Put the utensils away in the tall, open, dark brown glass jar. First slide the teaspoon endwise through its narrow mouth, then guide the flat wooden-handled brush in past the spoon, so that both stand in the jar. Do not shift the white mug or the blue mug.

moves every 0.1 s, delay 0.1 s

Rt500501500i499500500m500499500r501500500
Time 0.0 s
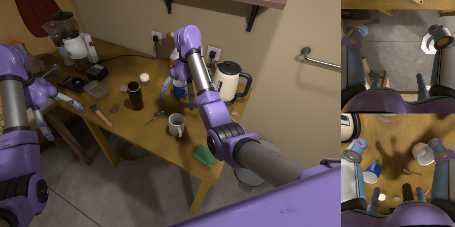C551 R522650407500600500404500472195t500390679i609500679m500609679r391500679 L384643364500600500596500528195t500610679i610500679m500390679r390500679

R501498503502499499500t500512500i488500500m500488500r512500500
R502496508504497496500
R502493513507495493500t500510499i489500499m500489499r511500499
R503490519510493490500t500506499i490500499m500490499r510500499
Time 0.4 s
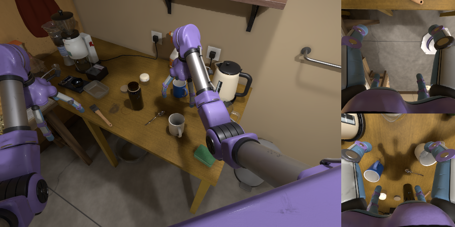C551 R522649410504600504405505469176t500402679i598500679m500598679r402500679 L384643364500600500596500528195t500610679i610500679m500390679r390500679

R503489522512492488500t500505500i489500500m500489500r511500500
R503488522513491488500t500506500i488500500m500488500r512500500
R503488521513491488500t500507500i487500500m500487500r513500500
R503489521512491487500t500508500i488500500m500488500r512500500
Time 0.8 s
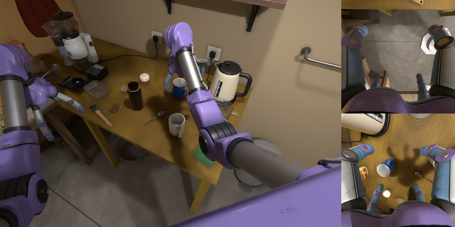C551 R524644420518596522412526460155t500409679i585500679m500585679r415500679 L384643364500600500596500528195t500610679i610500679m500390679r390500679

R502490521512491487500t500508500i488500500m500488500r512500500
R501491520512491487500t500509500i488500500m500488500r512500500
R501491519512491486500t500509500i488500500m500488500r512500500
R500492519511491486500t500510500i488500500m500488500r512500500
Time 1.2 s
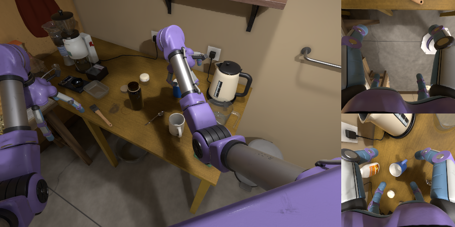C550 R526639429532586540425549455130t500420679i570500679m500570679r430500679 L384643364500600500596500528195t500610679i610500679m500390679r390500679

R500493518511491487500t500510500i488500500m500488500r512500500
R499495518511490487500t500512500i488500500m500488500r512500500
R499495518511490486500t500512500i488500500m500488500r512500500
R498496517511490486500t500512500i488500500m500488500r512500500
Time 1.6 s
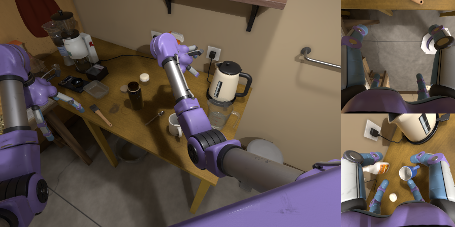C551 R526635439542569559446571455098t500436679i554500679m500554679r446500679 L384643364500600500596500528195t500610679i610500679m500390679r390500679

R498497516510489487500t500512500i488500500m500488500r512500500
R497498516510489487500t500512500i488500500m500488500r512500500
R497497516510489487500t500512500i488500500m500488500r512500500
R496499515510489487500t500512500i488500500m500488500r512500500
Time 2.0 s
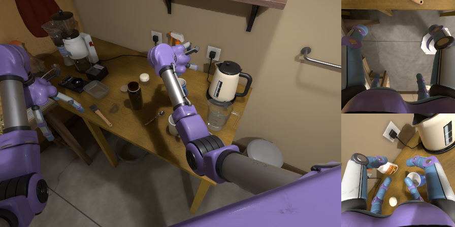C551 R525634446543554572465584458072t500449679i541500679m500541679r459500679 L384643364500600500596500528195t500610679i610500679m500390679r390500679

R496499515510488487500t500512500i495500500m500495500r505500500
R495499514510488487500t500512500i495500500m500495500r505500500
R494498513510488488500t500501500i497500499m500497499r503500499
R494498513509487488500t500506497i485500494m500485494r515500494
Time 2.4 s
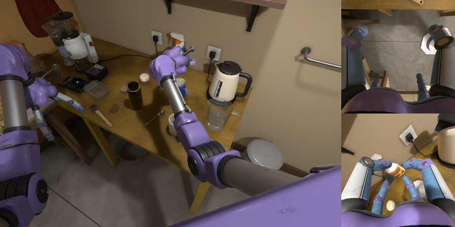C551 R523632452539535585489593466049t500464679i533500679m500533679r467500679 L384643364500600500596500528195t500610679i610500679m500390679r390500679

R493499512509487488500t500505500i499500500m500499500r501500500
R492498511509487489500t500511497i489500495m500489495r511500495
R491497510509486489500t500517492i479500488m500479488r521500488
R490497509509485489500t500501500i499500500m500499500r501500500
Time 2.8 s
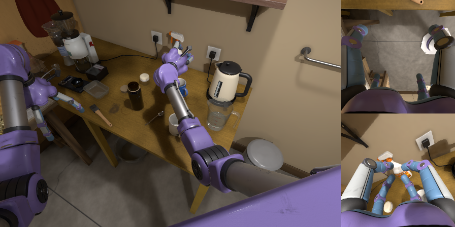C551 R519630458527519595511597478031t500472677i523500675m500523675r477500675 L384643364500600500596500528195t500610679i610500679m500390679r390500679

R489497508509485490500t500494504i513500506m500513506r487500506
R487496506508485490500
R486497504507485490500
R486497503507484490500
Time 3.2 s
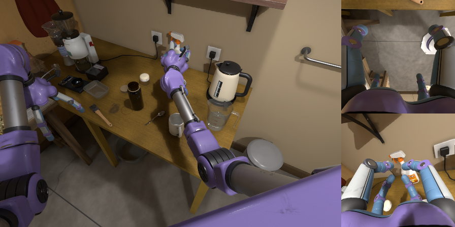C551 R512628462505503600531595495040t500470679i530500678m500530678r470500678 L384643364500600500596500528195t500610679i610500679m500390679r390500679

R485497502507484490500
R484496500507484491500
R482497498506483491500
R481497496506483491500
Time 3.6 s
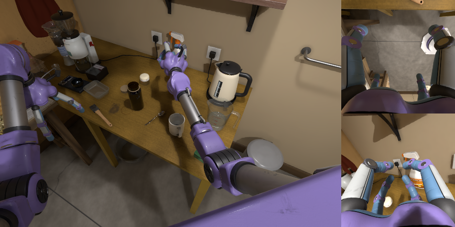C551 R505626462485495599542590511041t500469679i531500679m500531679r469500679 L384643364500600500596500528195t500610679i610500679m500390679r390500679

R482497494506483491500
R481499492505483491500
R481500490504483491500
R480501489503483491500
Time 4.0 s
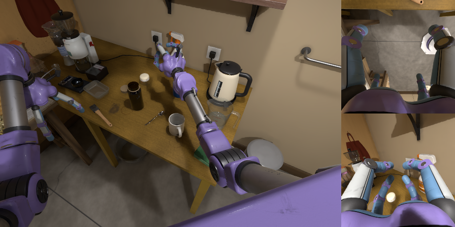C551 R495625458459492591550581530041t500469679i531500679m500531679r469500679 L384643364500600500596500528195t500610679i610500679m500390679r390500679

R480502487503482490500
R481503485503482490500
R483505483502483490500
R483505482501483490500
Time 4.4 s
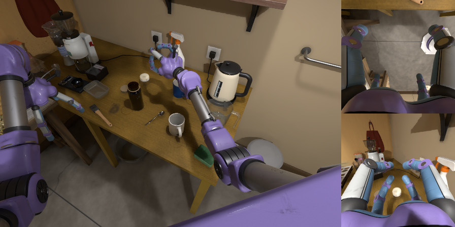C551 R485627452437496578552573545041t500469679i531500679m500531679r469500679 L384643364500600500596500528195t500610679i610500679m500390679r390500679

R483507481501483490500
R484508481501483489500
R486510479500483489500
R487510478499483489500
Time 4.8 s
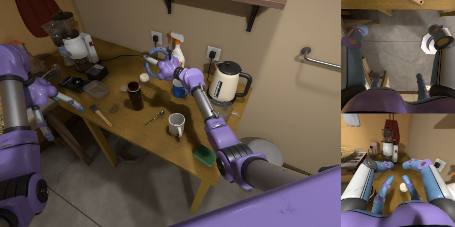C551 R478630444422505563551565557041t500469679i531500679m500531679r469500679 L384643364500600500596500528195t500610679i610500679m500390679r390500679

R489512478499483489500
R491513478499484488500
R493515477499484487500
R494515477499484487500
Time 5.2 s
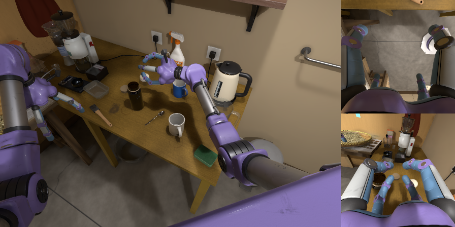C550 R473637432412522541546556569041t500469679i531500679m500531679r469500679 L384643364500600500596500528195t500610679i610500679m500390679r390500679

R496516477498485487500
R497517477498486487500
R499518477498486486500
R501518478497486486500
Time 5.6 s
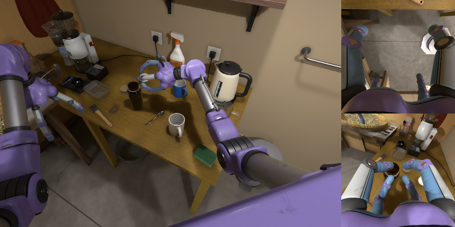C551 R471645421411540522541550576041t500469679i531500679m500531679r469500679 L384643364500600500596500528195t500610679i610500679m500390679r390500679

R503518479497486485500
R504519480498486485500
R505519481498486485500
R506520481497487485500
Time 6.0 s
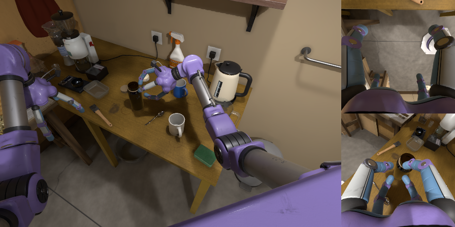C551 R473652413418556506536544582041t500469679i531500679m500531679r469500679 L384643364500600500596500528195t500610679i610500679m500390679r390500679

R506520481497487485500
R506521482498487485500
R506524483498487485500
R505526484497487485500
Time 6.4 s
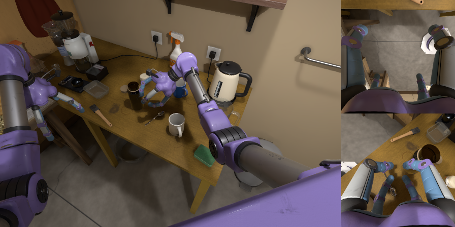C551 R476662404432572490530540587041t500469679i531500679m500531679r469500679 L384643364500600500596500528195t500610679i610500679m500390679r390500679

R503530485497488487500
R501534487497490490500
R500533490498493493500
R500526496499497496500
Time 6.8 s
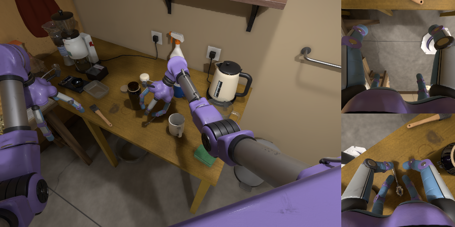C551 R478676398447582477522540589041t500469679i531500679m500531679r469500679 L384643364500600500596500528195t500610679i610500679m500390679r390500679

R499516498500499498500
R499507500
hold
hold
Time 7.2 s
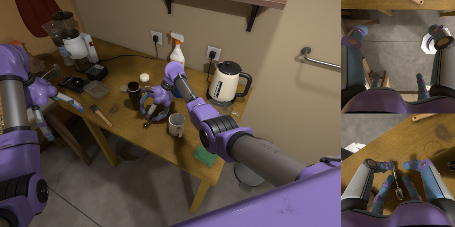C551 R477682397450583475521539590041t500469679i531500679m500531679r469500679 L384643364500600500596500528195t500610679i610500679m500390679r390500679

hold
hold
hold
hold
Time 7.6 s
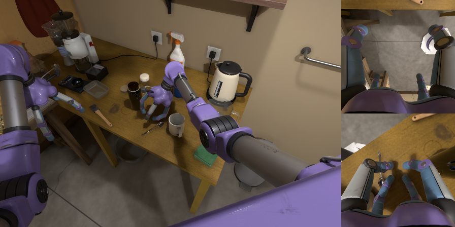C551 R478682397450583475521539590041t500469679i531500679m500531679r469500679 L384643364500600500596500528195t500610679i610500679m500390679r390500679

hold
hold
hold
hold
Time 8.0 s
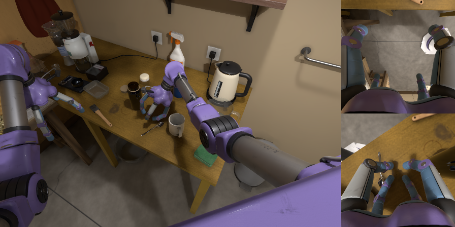C551 R477682397450583475521539590041t500469679i531500679m500531679r469500679 L384643364500600500596500528195t500610679i610500679m500390679r390500679

hold
R498499494499502498500
R496499487497505494500
R494500480496508491500
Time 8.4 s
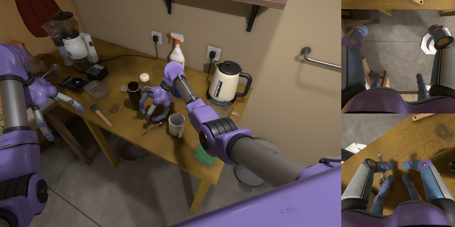C551 R477682395451584475524540589041t500469679i531500679m500531679r469500679 L384643364500600500596500528195t500610679i610500679m500390679r390500679

R494500477496510489500
R496500476495510488500
R501500477495510488500
R507501479495511488500
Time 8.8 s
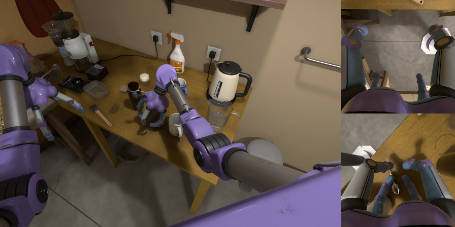C551 R475682386462589476543540581041t500469679i531500679m500531679r469500679 L384643364500600500596500528195t500610679i610500679m500390679r390500679

R512501480495511488500
R516501482495510488500
R516502484495509489500
R510508490496506493500
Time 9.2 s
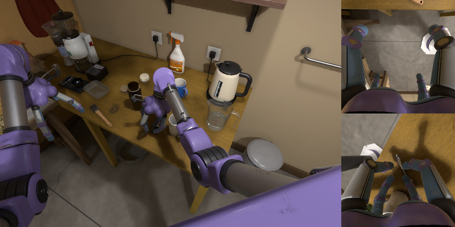C551 R481683377474593476562536570041t500469679i531500679m500531679r469500679 L384643364500600500596500528195t500610679i610500679m500390679r390500679

R504514497
R501513500
R500507501
R497503503500499500500
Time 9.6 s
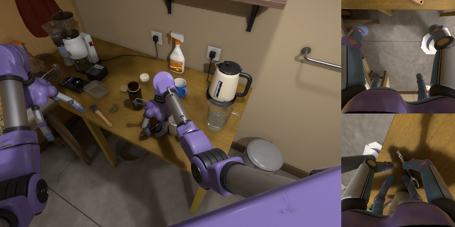C551 R483687376477594474566535567041t500469679i531500679m500531679r469500679 L384643364500600500596500528195t500610679i610500679m500390679r390500679

R494501505501498501500
R491500508501497502500
R490500510501497502500
R489499512501497502500
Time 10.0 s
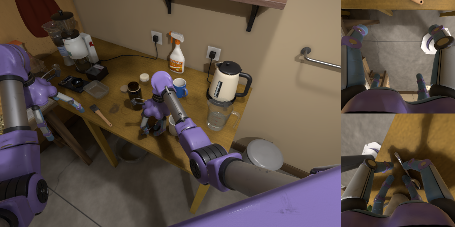C550 R480688378476593474563536569041t500469679i531500679m500531679r469500679 L384643364500600500596500528195t500610679i610500679m500390679r390500679

R489499511502497502500
R490500510502497502500
R492500508501497502500
R494500507
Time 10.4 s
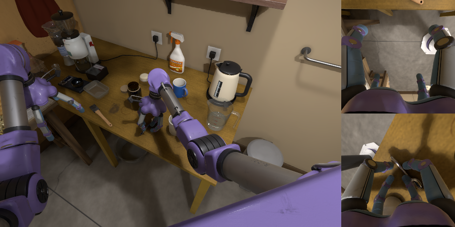C551 R476688383475593474559536572041t500469679i531500679m500531679r469500679 L384643364500600500596500528195t500610679i610500679m500390679r390500679

R496498506501499501500
R499491506502496504500
R502484510503492508500
R505488514504489511500
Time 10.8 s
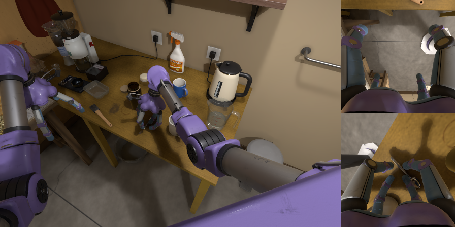C550 R475685386472593475553537576041t500469679i531500679m500531679r469500679 L384643364500600500596500528195t500610679i610500679m500390679r390500679

R506495516504488512500
R508499517503488513500
R510500516503488513500
R511501514503489511500
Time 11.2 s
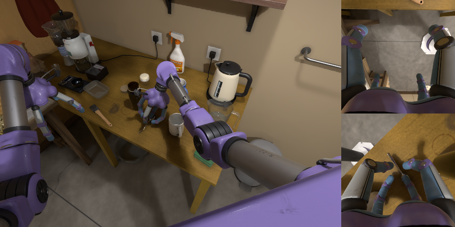C551 R477682393460588473531540586041t500469679i531500679m500531679r469500679 L384643364500600500596500528195t500610679i610500679m500390679r390500679

R510502512503491509500
R508501509503493507500
R507501506502495505500
R503501503501498503500
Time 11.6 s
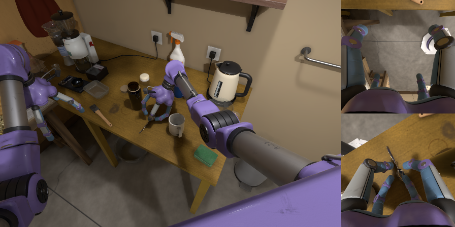C551 R481683397453584471515540591041t500469679i531500679m500531679r469500679 L384643364500600500596500528195t500610679i610500679m500390679r390500679

hold
hold
hold
R495500495500498500500
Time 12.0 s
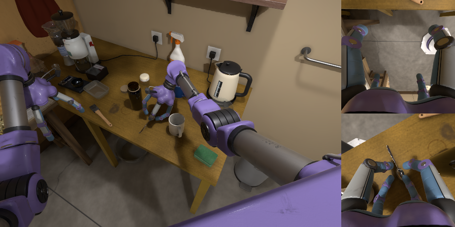C551 R481683397452583471513539591041t500469679i531500679m500531679r469500679 L384643364500600500596500528195t500610679i610500679m500390679r390500679

R488500488500496500500
R482500482500494500500
R479501479500492500500
R477501477500491500500
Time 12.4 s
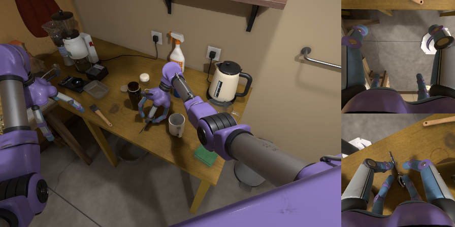C551 R476683392454583468507539592041t500469679i531500679m500531679r469500679 L384643364500600500596500528195t500610679i610500679m500390679r390500679

R478502478500492500500
R486507486
R495512495
R497510502499503500500
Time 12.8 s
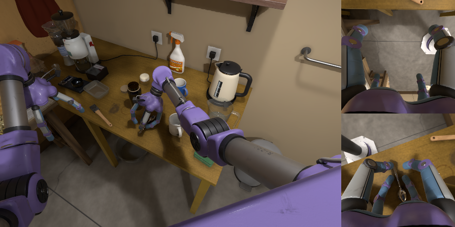C550 R468686384457583464499539592041t500469679i531500679m500531679r469500679 L384643364500600500596500528195t500610679i610500679m500390679r390500679

R494504507500507500500
R491501510500511500500
R489500511500514500500
R489500512500515500500
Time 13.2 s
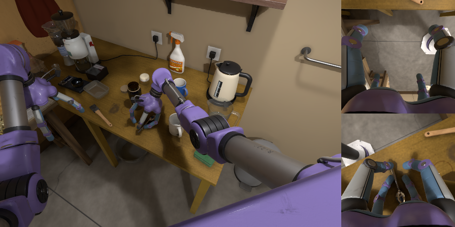C551 R465687388453583470513540591041t500469679i531500679m500531679r469500679 L384643364500600500596500528195t500610679i610500679m500390679r390500679

R490500511501515500500
R493500510501513500500
R495500508501511500500
R496500507500508501500
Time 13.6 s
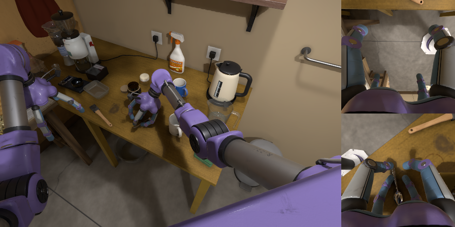C550 R462687393448583479528540587041t500469679i531500679m500531679r469500679 L384643364500600500596500528195t500610679i610500679m500390679r390500679

R499499505500506501500
R510494505501502500500
R521491505501499500500
R527492509500497500500
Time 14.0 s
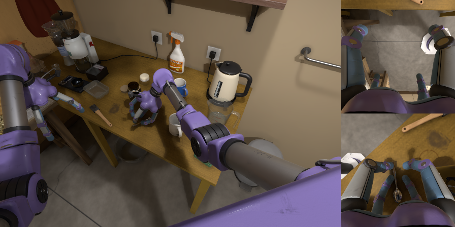C550 R464686395447583483534539586041t500469679i531500679m500531679r469500679 L384643364500600500596500528195t500610679i610500679m500390679r390500679

R528495512499496500500
R524497511499496500500
R521499509500497500500
R516499507500498500500
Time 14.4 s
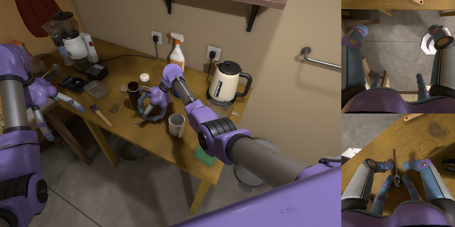C551 R475684399448583480529540587041t500469679i531500679m500531679r469500679 L384643364500600500596500528195t500610679i610500679m500390679r390500679

R512499505
R506500503500499500500
hold
hold
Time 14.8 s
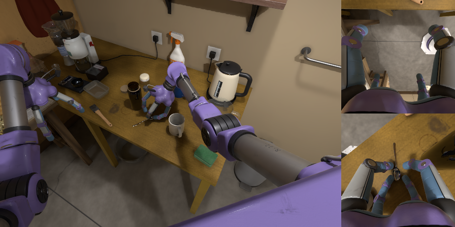C551 R479684401448583479528540588041t500469679i531500679m500531679r469500679 L384643364500600500596500528195t500610679i610500679m500390679r390500679

hold
R499502501500498500500
R498505501500496500500
R499507501
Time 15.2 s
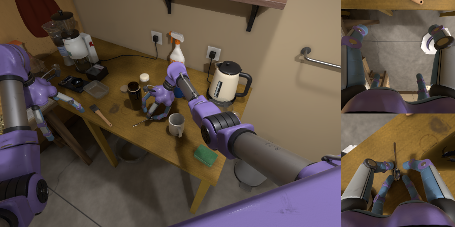C551 R479685401448583477525540588041t500469679i531500679m500531679r469500679 L384643364500600500596500528195t500610679i610500679m500390679r390500679

R500509500
R500508500
R500506500
R500503500
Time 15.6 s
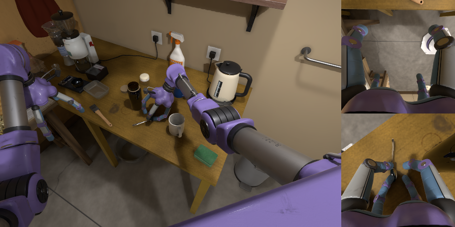C550 R479688401449583477524540588041t500469679i531500679m500531679r470499678 L384643364500600500596500528195t500610679i610500679m500390679r390500679

hold
hold
R500503500t500512500i489500500m500489500r509502501
R500504500r510502501
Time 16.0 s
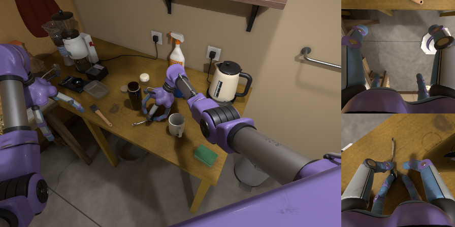C550 R479688401449583477525540588037t500472679i529500679m500529679r473498678 L384643364500600500596500528195t500610679i610500679m500390679r390500679

R500505500t500512500i488500500m500488500r510502501
R499505499i489500500m500489500r509502501
R499505500t500505500i494500500m500495500r503502501
R499505499t500504500i494500500m500500499r503502501
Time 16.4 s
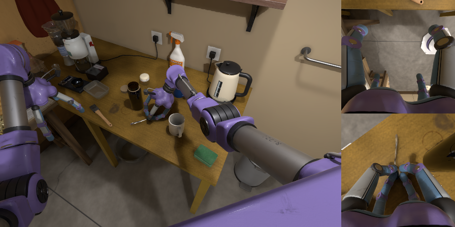C550 R479689402449583477524540589013t500484679i517500680m501517680r486497678 L384643364500600500596500528195t500610679i610500679m500390679r390500679

Rt500503498i495500496m499495496r502503498
R500504499t500506495i488500492m498488493r508504494
R500504499i488500492r508504494
Rt500500499i496501498m499497499r501504500
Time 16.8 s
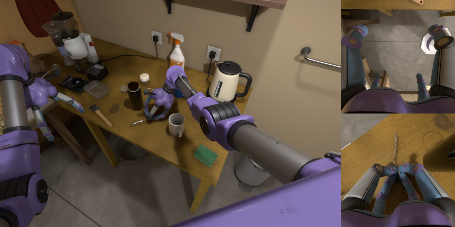C550 R478690401449583477524540589007t500487677i515499678m501514677r487496677 L384643364500600500596500528195t500610679i610500679m500390679r390500679

Rt500502499i495501497m499495498r504504498
R500499499t500507496i488500493m499488493r511504494
R501495499t500511494i483500490m499484490r515504491
R500490499i485500491m499485491
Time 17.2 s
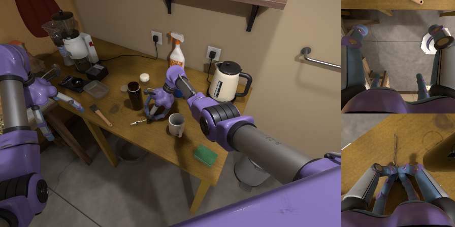C551 R479689401449583477525540588005t500487677i512500676m501512676r488496676 L384643364500600500596500528195t500610679i610500679m500390679r390500679

R500486499
R499481500t500505497i493500496m500492496r508503495
R500480501501499500500t500506497i492500495m501491495r509503495
R500477504506495500500t500507496i490500494m501489494r511503493
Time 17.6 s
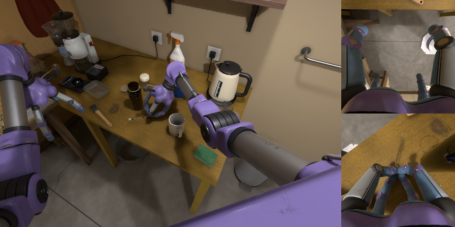C551 R479681401449583478524539589005t500487677i512500676m500512676r488497676 L384643364500600500596500528195t500610679i610500679m500390679r390500679

R500477507510490501500t500509495i488500493m501487492r513503492
R499480508513488502500t500508495i490500494m500489493r511503493
R499484509514488502500t500509495i488500493m500487492r513503492
R499486508514488502500i487499492m500486492
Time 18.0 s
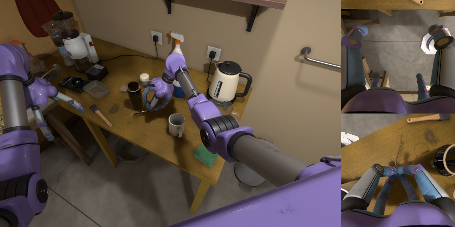C551 R479673404450585484511524596004t500488677i512500676m501512676r488497676 L384643364500600500596500528195t500610679i610500679m500390679r390500679

R498485508514488502500
R497484508515488501500t500509494
R496484507515488501500m501487492
R496484507514488502500
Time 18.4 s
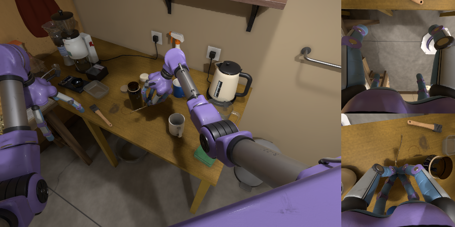C551 R478667408451587494493502600004t500488677i511500676m501512676r488497676 L384643364500600500596500528195t500610679i610500679m500390679r390500679

R497483507514488502500
R496481506515488502500
R495481505515489502500
R495481505515489501500
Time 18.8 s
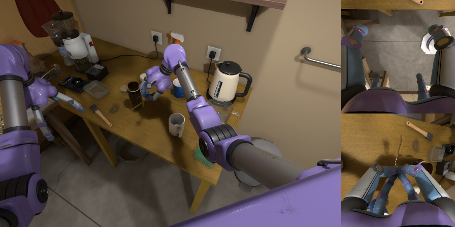C551 R476659411448586504475480595004t500488676i511500676m501512676r488498676 L384643364500600500596500528195t500610679i610500679m500390679r390500679

R494479505515489501500
R493478503515489502500
R493478503515489502500
R493478503515489501500
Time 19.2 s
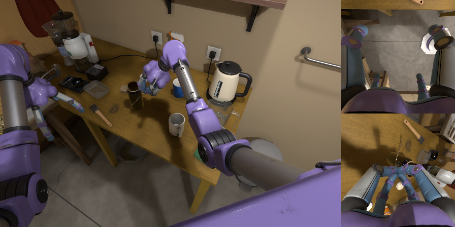C551 R473649414445582516459457580004t500488676i511500676m501512676r488498676 L384643364500600500596500528195t500610679i610500679m500390679r390500679

R492477503515489501500
R492477502515489501500
R493477502515489501500
R492478502515489501500t500510494i488500493r514502492
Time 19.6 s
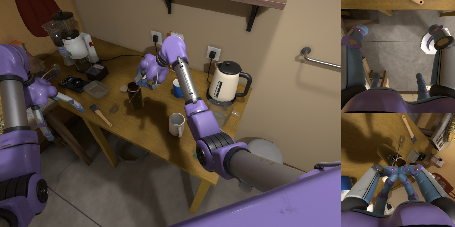C551 R470640415441577523449442563004t500488676i511500676m501512676r488498676 L384643364500600500596500528195t500610679i610500679m500390679r390500679

R491477502515489501500
R492477502516489500500
R492478502516490500500
R492479502516490500500
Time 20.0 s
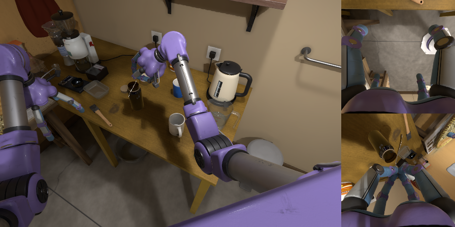C551 R466628416436570532440429536004t500488676i511500676m501512676r488497676 L384643364500600500596500528195t500610679i610500679m500390679r390500679

R493480503516490499500
R493481503516490498500
R492482503516491498500
R493484503516491498500
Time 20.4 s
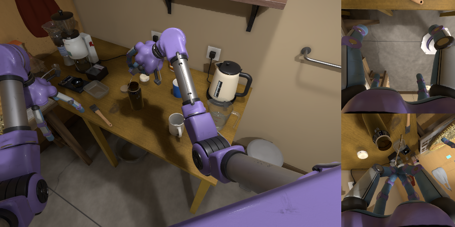C551 R463620418433564538434425508004t500488676i511500676m501512676r488497676 L384643364500600500596500528195t500610679i610500679m500390679r390500679

R494486504516491497500
R494488504516491496500
R493491504516492496500
R495496505515493496500
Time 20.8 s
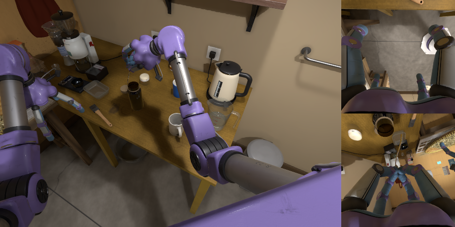C551 R460615419431559542431429485004t500488676i511500676m501512676r488497676 L384643364500600500596500528195t500610679i610500679m500390679r390500679

R496501505513493496500m502487493
R497508503509495497500
R498512502506498498500t500509495
R499509501503499500500
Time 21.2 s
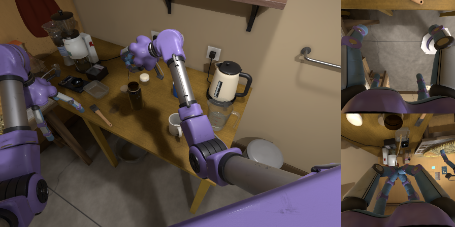C551 R458616421430555546429437467004t500488676i512500676m501512676r489498676 L384643364500600500596500528195t500610679i610500679m500390679r390500679

Rt500505497i493500496m501493496r508502495
hold
hold
R500502501502499498500
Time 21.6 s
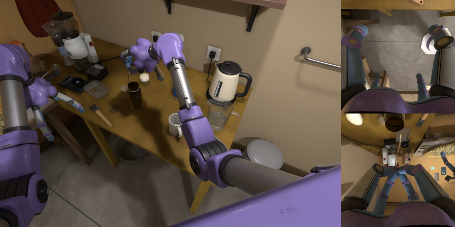C551 R458618422430554546430438466004t500488677i512500676m501512677r488498676 L384643364500600500596500528195t500610679i610500679m500390679r390500679

R500505501504497497500
R501509501506495496500
R502513502507495495500
R501520502505497496500t500506497i492500496m501491495r509502495
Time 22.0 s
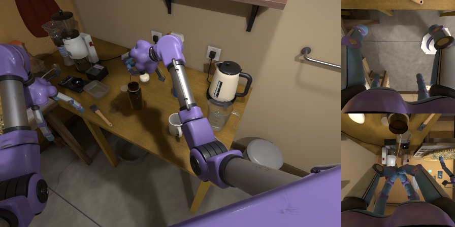C551 R459620422430555546429444458004t500488677i512500676m501512677r488498676 L384643364500600500596500528195t500610679i610500679m500390679r390500679

R500526500t500507496i490500495m501489494r511502494
R500529500t500506497i492500496m501491495r509502495
R500529500t500505497m501492496
R500530500
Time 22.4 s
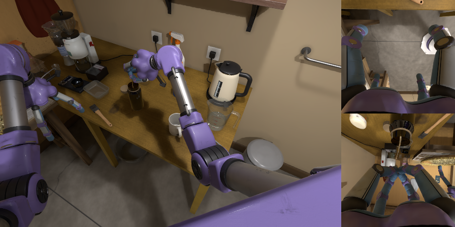C551 R459633423431555546428447455004t500488677i512500677m501512677r488498676 L384643364500600500596500528195t500610679i610500679m500390679r390500679

R501529500m501492495
R501525500
R500522499
R500516499500500500500
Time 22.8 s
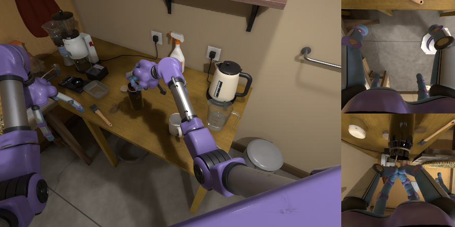C551 R459643422431555546428447455005t500488677i512500677m501512676r488498676 L384643364500600500596500528195t500610679i610500679m500390679r390500679

R500511500
hold
R500502500
hold
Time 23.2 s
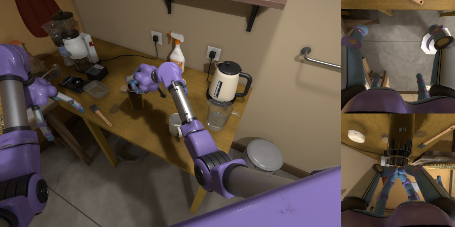C551 R459647422431555546428447455005t500488677i512500677m501512676r488498676 L384643364500600500596500528195t500610679i610500679m500390679r390500679

hold
R500499500t500503499i496500498m500496498r504501498
Rt500501500i499500500m500499500r501500500
R500498500t500498500i502500500m500502500r498500500
R500497500t500496500i504500500m500504500r496500500
R500497500t500490500i511500500m500510500r490501500
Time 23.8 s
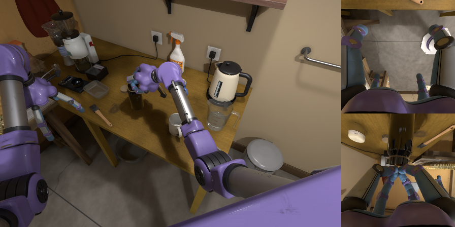C551 R459647422431555546428447455007t500486678i513500677m501513677r487497677 L384643364500600500596500528195t500610679i610500679m500390679r390500679

R500497500t500490501i511500501m499511501r489502501
R500495500t500492501i510500502m499509502r491502502
R500494500t500496501m499506502r494501502
R500496500r497501501
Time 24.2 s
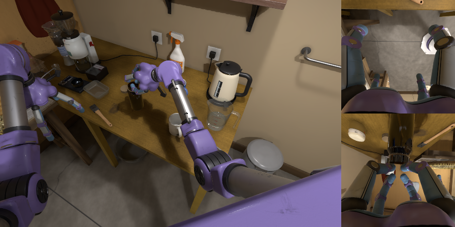C551 R459645422431555546428447455028t500476678i524500678m500524678r476499678 L384643364500600500596500528195t500610679i610500679m500390679r390500679

Rt500499500
Rt500499500
hold
R500499500 Lt500494500i494500500m500506500r506500500
R500495500 L501501502500499500500t500488500i488500500m500512500r512500500
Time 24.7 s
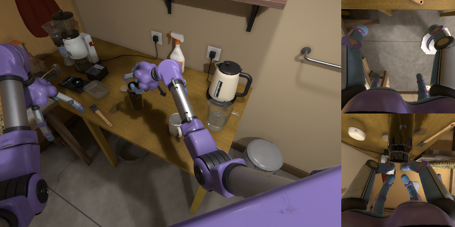C551 R459644422431555546428447455033t500473679i526500679m500526679r474500679 L384643364500600500596500528195t500610679i610500679m500390679r390500679

R500489500 L502503505501497501500t500489500i488500500m500512500r512500500
R500484500 L503505508502495501500t500491500i489500500m500511500r511500500
R503480501 L504506510503493502500t500494500i489500500m500511500r511500500
R517480502500501500500 L503506512504492502500t500495500i489500500m500511500r511500500
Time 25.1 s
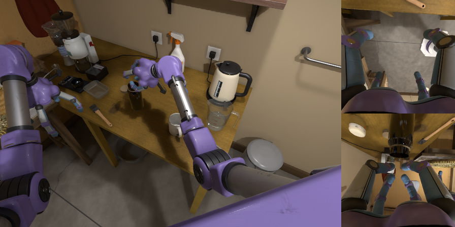C551 R459638422431555547428447455033t500473679i526500679m500526679r474500679 L385645368498600503594501535167t500594679i593500679m500407679r407500679

R534484504500503500500 L503507513504492502500t500495500i489500500m500511500r511500500
R544490504500505500500 L503508513505491502500t500493500i489500500m500511500r511500500
R547494505500505501500 L503508514505491503500t500492500i489500500m500511500r511500500
R549494504500505501500 L503508513506491503500t500491500i488500500m500512500r512500500
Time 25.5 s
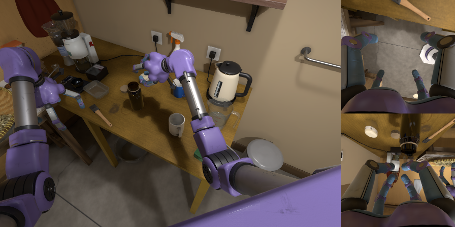C551 R474633424433555551426447459033t500473679i526500679m500526679r474500679 L386648373495600508589501546149t500588679i581500679m500419679r419500679

R549494504500506500500 L503508514506491502500t500491500i488500500m500512500r512500500
R544494504500505500500 L503509514506491502500t500491500i488500500m500512500r512500500
R539496503500504500500 L504509515507491502500t500491500i488500500m500512500r512500500
R531497503500504500500 L505510516507491502500t500491500i488500500m500512500r512500500
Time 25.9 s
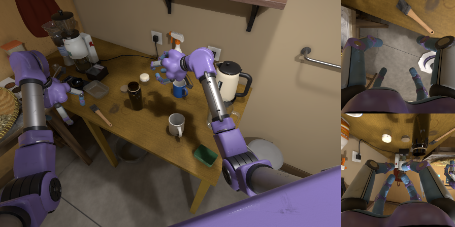C551 R496630426438554556423447466033t500473679i526500679m500526679r474500679 L387652380490598516581499559120t500575679i565500679m500435679r435500679

R522497501500503500500 L503510515507491502500t500489500i488500500m500512500r512500500
R511498501 L503511516507491502500t500488500i488500500m500512500r512500500
R504499501 L504512516507491502500t500488500i489500500m500511500r506500500
L504512516507491502500t500488500i494500500m500506500r506500500
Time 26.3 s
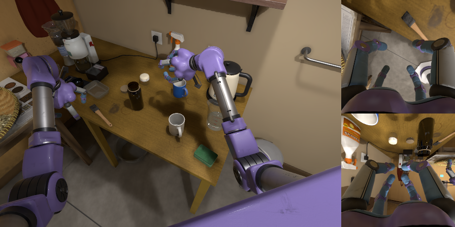C550 R502629426439554558422447468033t500473679i526500679m500526679r474500679 L388656387486596522573495568095t500562679i552500679m500448679r448500679

L505512516508491501500t500487500i496500500m500504500r504500500
L504512516508491502500t500496498i493500498m500506498r507500498
L503513516507491502500t500489496i481500494m500519494r520500494
L503512516507491502500t500496499i496500499m500504499r505500499
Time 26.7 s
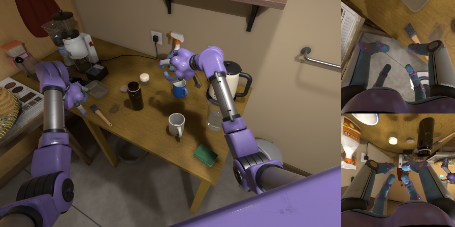C551 R502629426439555558422447468033t500473679i526500679m500526679r474500679 L390662395480593530561488578071t500549677i541500677m500459677r458500677

L503511515507491502500t500489498i490500497m500511497r511500497
L502511514506491502500t500503502i508500503m500492503r493500503
L502511514506491502500t500503502i510500503m500490503r491500503
L502510514507491502500i511500503
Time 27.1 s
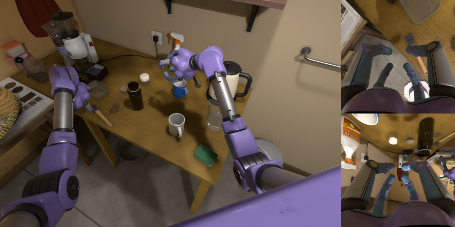C551 R502629426439555558422447468033t500473679i526500679m500526679r474500679 L391666401474590535552483584063t500544677i538500677m500462677r462500677

L501510513507492502500m500494501r494500501
L501509513507492502500
L502508513507491502500
L502508513508491501500
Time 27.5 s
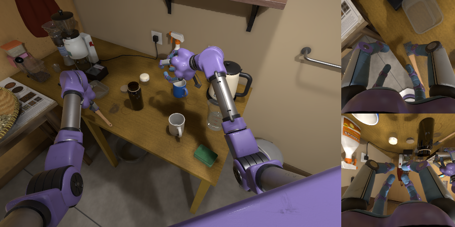C551 R502629426439555558422447468033t500473679i526500679m500526679r474500679 L392670407467586539541475588074t500547679i546500679m500453679r453500679

L502508512508492501500
L502509512508492501500
L503508512508492501500
L503509512508492500500
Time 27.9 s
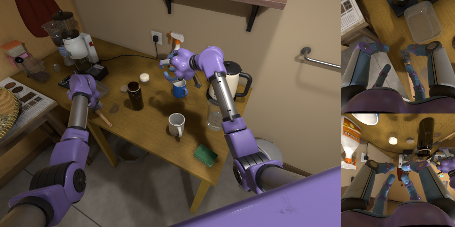C551 R502629426439555558422447468033t500473679i526500679m500526679r474500679 L392673413461581544529465589074t500547679i546500679m500453679r453500679

L503510512508493500500
L503511510507494500500
L503512508506495500500
L502511505504497500500
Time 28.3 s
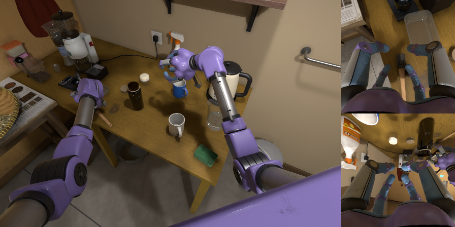C551 R502629426439555558422447468033t500473679i526500679m500526679r474500679 L394678418456575549519455587074t500547679i546500679m500453679r453500679

L502511502503499500500
L501506501
hold
hold
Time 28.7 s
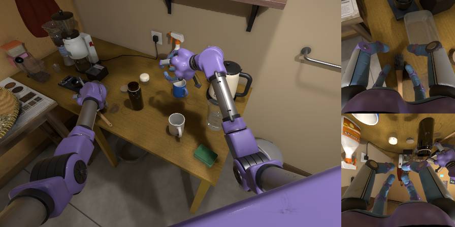C551 R502629426439554558422447468033t500473679i526500679m500526679r474500679 L394681419455574550518452586074t500547679i546500679m500453679r453500679

hold
L502503502500501500500
L503506503500502500500
L503508503
L501509501
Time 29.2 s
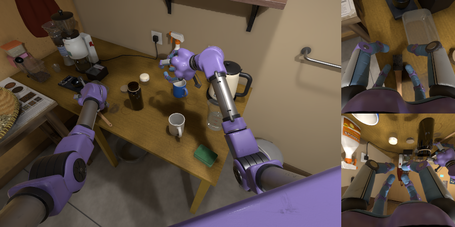C551 R502629426439554558422447468033t500473679i526500679m500526679r474500679 L395683419456574551519453586074t500547679i546500679m500453679r453500679

L500508500
L500506500
hold
hold
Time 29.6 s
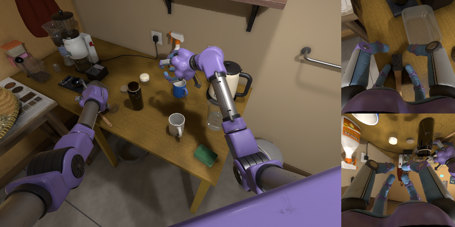C551 R502629426439554558422447468033t500473679i526500679m500526679r474500679 L395686420456574551520452586074t500547679i546500679m500453679r453500679

hold
L500502500t500488500i488500500m500512500r512500500
L500503500
L499503500t500488500i488500500m500512500r512500500
L499502500t500497499i494500498m500505498r505500498
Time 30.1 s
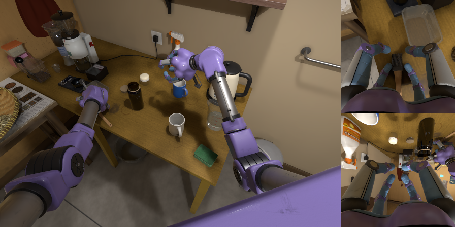C551 R502629426439554558422447468033t500473679i526500679m500526679r474500679 L395686420456574551519453586057t500538679i539500679m500461679r461500679

L500502500t500496497i492500496m499509496r509499496
L500502500t500493496i488500494m499514494r514499494
Lt500492497i489500495m498514494r514498494
Lt500495498
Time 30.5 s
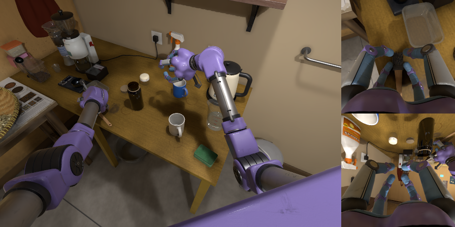C551 R502629426439554558422447468033t500473679i526500679m500526679r474500679 L395688420456574551520452586045t500531676i528500675m503467678r467503677

Li497500499
Lr509495496
L501500499m495509496
L505498495498501499500
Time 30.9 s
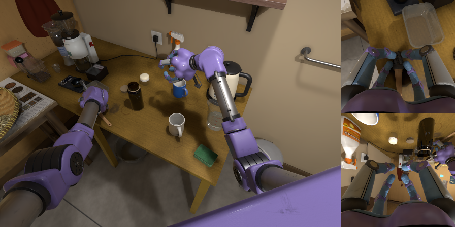C551 R502629426439554558422447468033t500473679i526500679m500526679r474500679 L395687420456574551520452586037t500526674i521500673m505469676r470506676

L511497490497502498500
L518498483497503497500
L522500479496504496500
L521500480496504497500
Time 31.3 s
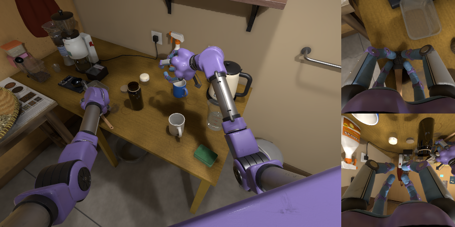C551 R502629426439554558422447468033t500473679i526500679m500526679r474500679 L401687414461578549521455587036t500526674i521500673m505470676r470506676

L517500483496503497500
L513502487497502498500
L509503492498502499500
L505502496498501499500
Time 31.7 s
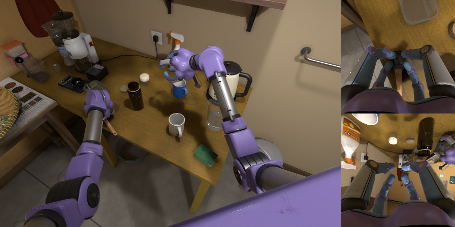C550 R502629426439554558422447468033t500473679i526500679m500526679r474500679 L408687407466581547523459588036t500526674i521500673m506470676r470506676

L502500499
hold
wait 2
L500499500t500502501i502500501m496507497r507496497
L500498500t500509502i511500503m496499499r498496499
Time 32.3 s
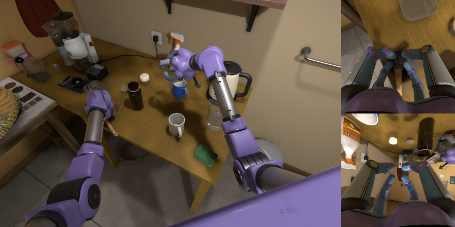C551 R502629426439554558422447468033t500473679i526500679m500526679r474500679 L409688407467582546524460588036t500526674i521500673m506470676r470506676

L500497500t500517504i521500505m496488502r488496502
L499497500t500518504i523500505m496484503r484496503
L498497502497499498500m496485503r485496503
L496498504494498496500m498492502r492498502
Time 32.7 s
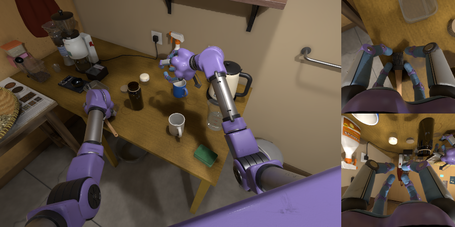C551 R502629426439554558422447468033t500473679i526500679m500526679r474500679 L409686407467582546524460588061t500541678i539500677m502460678r460502678

L494500507492498493500m499498500r497499500
L494503508490498492500
L494504507492498494500r501500500
L496504503494498495500
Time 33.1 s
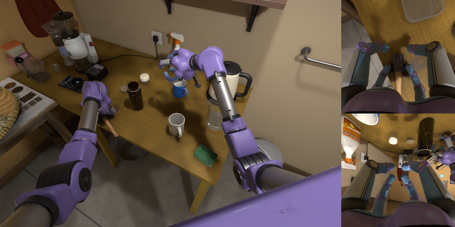C550 R502629426439554558422447468033t500473679i526500679m500526679r474500679 L407687409472589536518468593074t500547679i547500679m500453679r453500679

L498504500
hold
Lm499499501r498499501
Lm499498501r498498501
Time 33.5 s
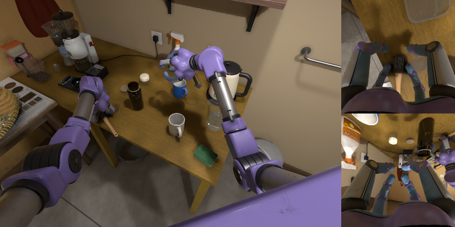C550 R502629426439554558422447468033t500473679i526500679m500526679r474500679 L406688410476592530515473595073t500547679i547500679m501454678r455501679

Lt500493500i495500501m499504501r505498501
L499503501t500487499i489500500m500511500r512499500
L498503503t500488500i488500500m500512500r512499500
L498503503t500498499i496500499m500503499r503499499
L499502501t500496498i493500497m499506497r506499497
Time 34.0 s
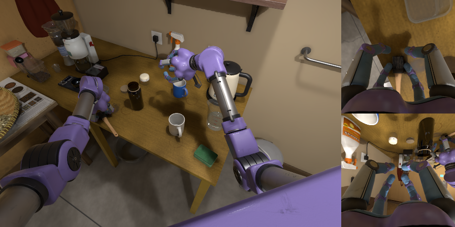C551 R502629426439554558422447468033t500473679i526500679m500526679r474500679 L406688410476592530515473595053t500535679i538500679m501463679r464501679

L500502500t500493496i489500495m499511495r511499495
Lt500490496i486500494m499514494r514499494
Lr513498495
Li496500498m496510496
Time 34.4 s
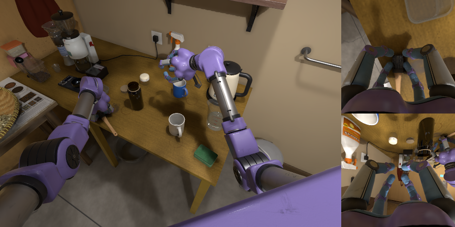C551 R502629426439554558422447468033t500473679i526500679m500526679r474500679 L405689410476592530515473595042t500529675i527500674m504467676r468504677

hold
Lt500501500
Lt500501500
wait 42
L500499500
L500495500
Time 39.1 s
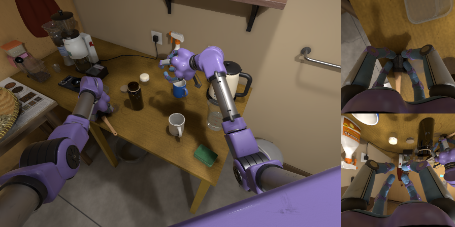C551 R502629426439554558422447468033t500473679i526500679m500526679r474500679 L405689410476592531515472595038t500527674i523500673m505469676r470505676

L500489500
L500484500
L500479500
L500475500
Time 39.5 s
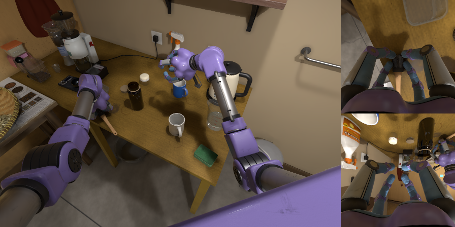C551 R502629426439554558422447468033t500473679i526500679m500526679r474500679 L405685410476592531515472595038t500527674i523500673m505469676r470505676

L500473502501500501500
L501469512506500503500
L502468522511500506500
L503471528515501508500
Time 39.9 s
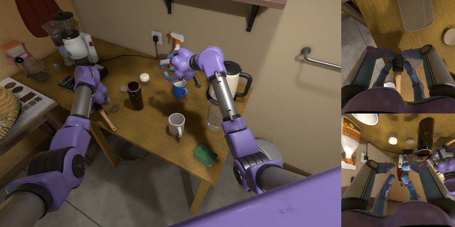C551 R502629426439554558422447468033t500473679i526500679m500526679r474500679 L405673413474590535516469594038t500527674i523500672m505469676r470505676

L501475528517501509500
L500477526517500509500
L501477525518501508500
L501477523519502507500
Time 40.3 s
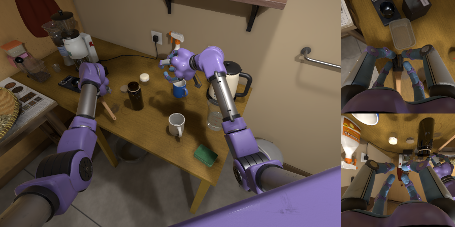C551 R502629426439554558422447468033t500473679i526500679m500526679r474500679 L406661425464576554521450584038t500527674i523500672m505469676r470505676

L500477520519502507500
L502476519519502506500
L503476517519503506500
L503474515519504505500
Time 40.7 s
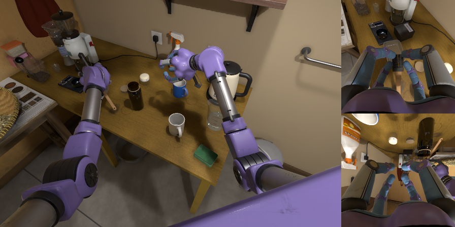C551 R502629426439554558422447468033t500473679i526500679m500526679r474500679 L406650435460555573529432568038t500527674i523500672m505469676r470505676

L504474512519504505500
L505473510519505504500
L507474508518507504500
L508472506518508504500
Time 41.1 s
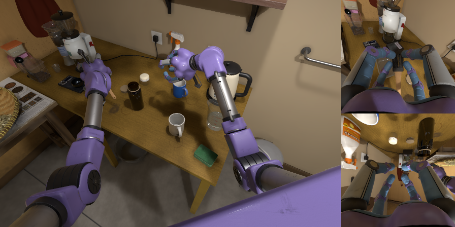C551 R502629426439554558422447468033t500473679i526500679m500526679r474500679 L408637441462531587537419545038t500527674i523500672m505469676r470505676

L510472503517509504500
L512472500516510504500
L514471499516511504500
L516473497515512503500
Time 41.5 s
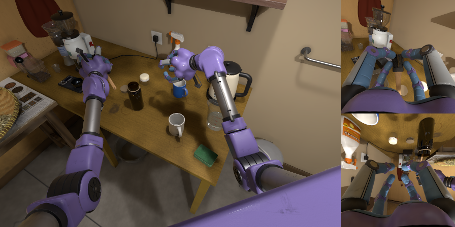C551 R502629426439554558422447468033t500473679i526500679m500526679r474500679 L413624443472506596546413519038t500527674i523500672m505469676r470505676

L516475495513512503500
L518476492512513504500
L522474490511515505500
L526475488509516505500
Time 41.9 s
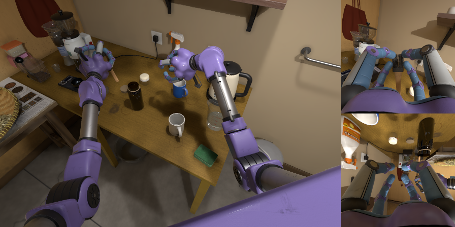C551 R502629426439554558422447468033t500473679i526500679m500526679r474500679 L422610441492484598552415490038t500527674i523500672m505469676r470505676

L528477486508517505500
L529479484508518505500
L530481483507518506500
L532484481505518507500
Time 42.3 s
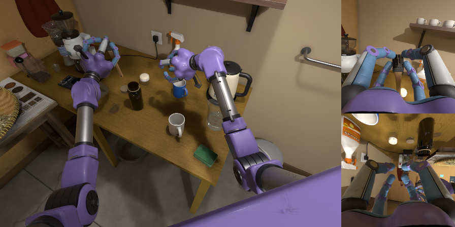C551 R502629426439554558422447468033t500473679i526500679m500526679r474500679 L435601434518473595552421468038t500527674i523500672m505469676r470505676

L533487480503518508500
L530492481502517508500
L528496482501516507500
L522502485500513506500
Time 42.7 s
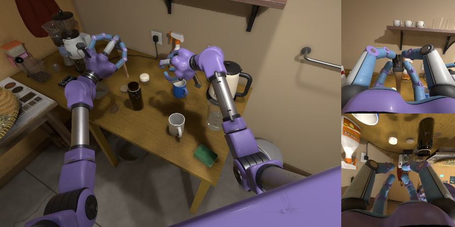C551 R502629426439554558422447468033t500473679i526500679m500526679r474500679 L450596426543473586551428452038t500527674i523500672m505469676r471505676

L515507490500509505500
L508506495
hold
L501500500500501500500
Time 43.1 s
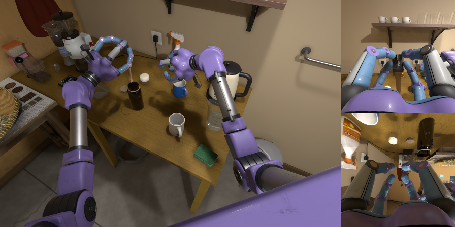C551 R502629426439554558422447468033t500473679i526500679m500526679r474500679 L456598422553476581550431447038t500527674i523500672m505469676r471505676

hold
hold
hold
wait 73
L500505499503500500500
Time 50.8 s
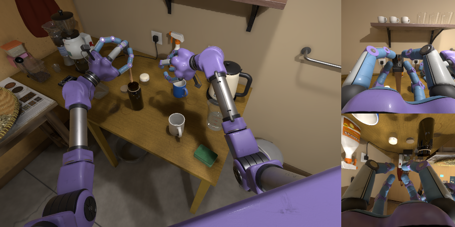C551 R502629426439554558422447468033t500473679i526500679m500526679r474500679 L456598422553476581549431447038t500527674i523500672m505469676r471505676

L501512499505500500500
L500520499
L500524500502499500500
L500527500
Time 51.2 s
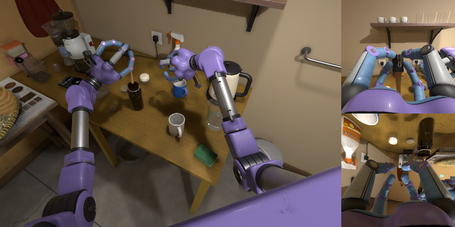C551 R502629426439554558422447468033t500473679i526500679m500526679r474500679 L456603421553472580549433444038t500527674i523500672m505469676r471505676

L500528500500500500500
L500527500
L500527500
L500527500
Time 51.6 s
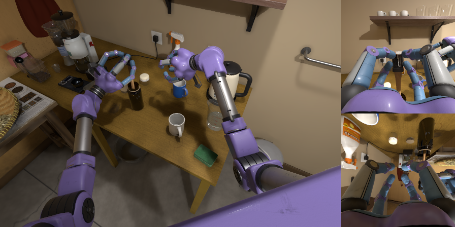C551 R502629426439554558422447468033t500473679i526500679m500526679r474500679 L456614421553472580550434444038t500527674i523500672m505469676r471505676

L500527500
L500527500
L500527500
L500529500r507494497
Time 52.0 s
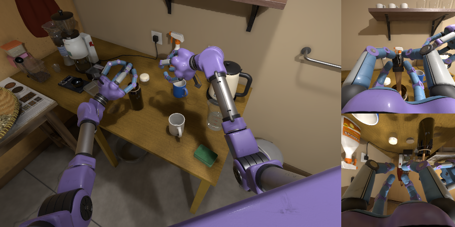C550 R502629426439554558422447468033t500473679i526500679m500526679r474500679 L456626421553471580550434443038t500527674i523500672m506469676r471506676

L500526500
L500523500
L500520500
L500515501
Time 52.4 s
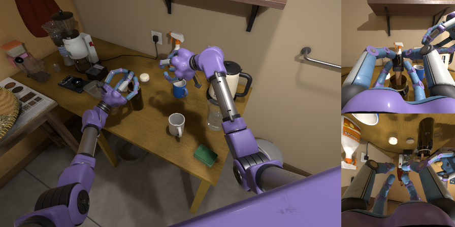C551 R502629426439555558422447468033t500473679i526500679m500526679r474500679 L456638421553471580550434444038t500527674i523500672m506469676r471506676

L500511501
L500506500
hold
hold
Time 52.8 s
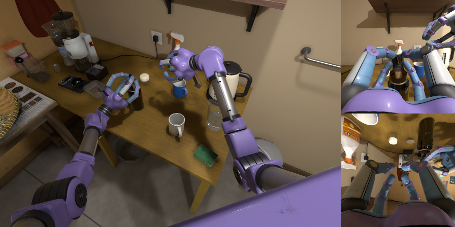C551 R502629426439554558422447468033t500473679i526500679m500526679r474500679 L456642421553472580550434444038t500527674i523500672m506469676r471506676

hold
L500499500m496508497r507496497
Lt500505502i506500503m496502499r501496499
L500498500t500514504i517500505m496492502r490496502
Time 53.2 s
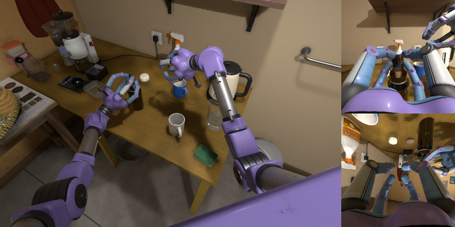C551 R502629426439554558422447468033t500473679i526500679m500526679r474500679 L456642421553472580550434444039t500528675i524500673m506469676r471506676

L500498500t500519504i523500506m496484503r482496503
L500497500t500516503i519500504m496484503r483496503
L500496500r489497502
L498490496m498496500
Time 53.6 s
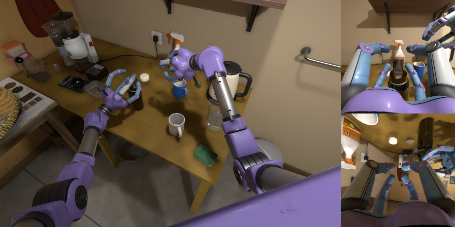C551 R502629426439554558422447468033t500473679i526500679m500526679r474500679 L456641421553472580550434444073t500546679i545500679m501454679r454502679

L494482491r499499500
L489476483
L485473478
L485475477
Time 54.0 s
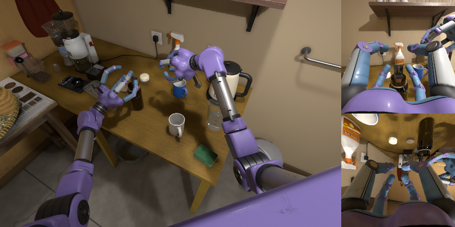C551 R502629426439554558422447468033t500473679i526500679m500526679r474500679 L453633416553473580550434444076t500548679i548500679m500452679r452500679

L487479480
L490486484
L493490489
L497494494
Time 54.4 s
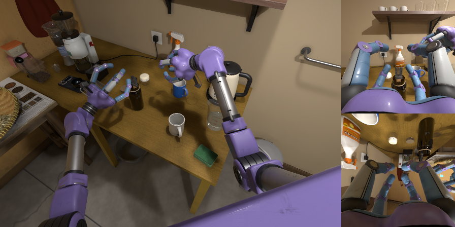C550 R502629426439554558422447468033t500473679i526500679m500526679r474500679 L447625408553473580550434444076t500548679i548500679m500452679r452500679

hold
hold
hold
hold
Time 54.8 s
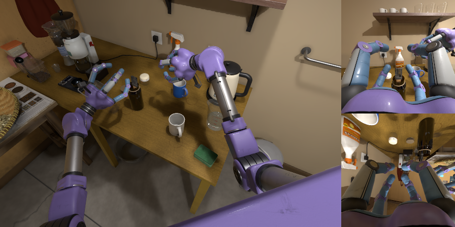C551 R502629426439554558422447468033t500473679i526500679m500526679r474500679 L447624407553472580550434444076t500548679i548500679m500452679r452500679

hold
hold
hold
hold
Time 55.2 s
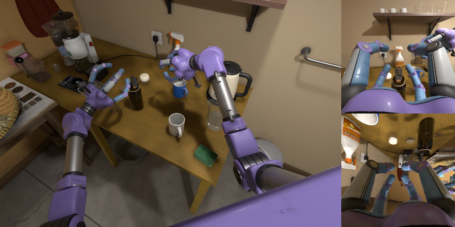C551 R502629426439554558422447468033t500473679i526500679m500526679r474500679 L447624407553472580550434444076t500548679i548500679m500452679r452500679

hold
hold
hold
hold
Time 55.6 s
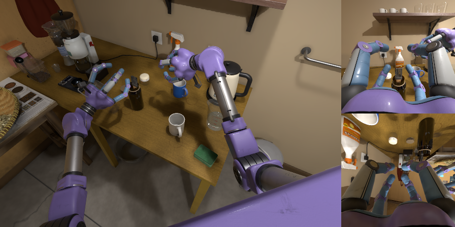C551 R502629426439554558422447468033t500473679i526500679m500526679r474500679 L447624407553472580550434444076t500548679i548500679m500452679r452500679

done
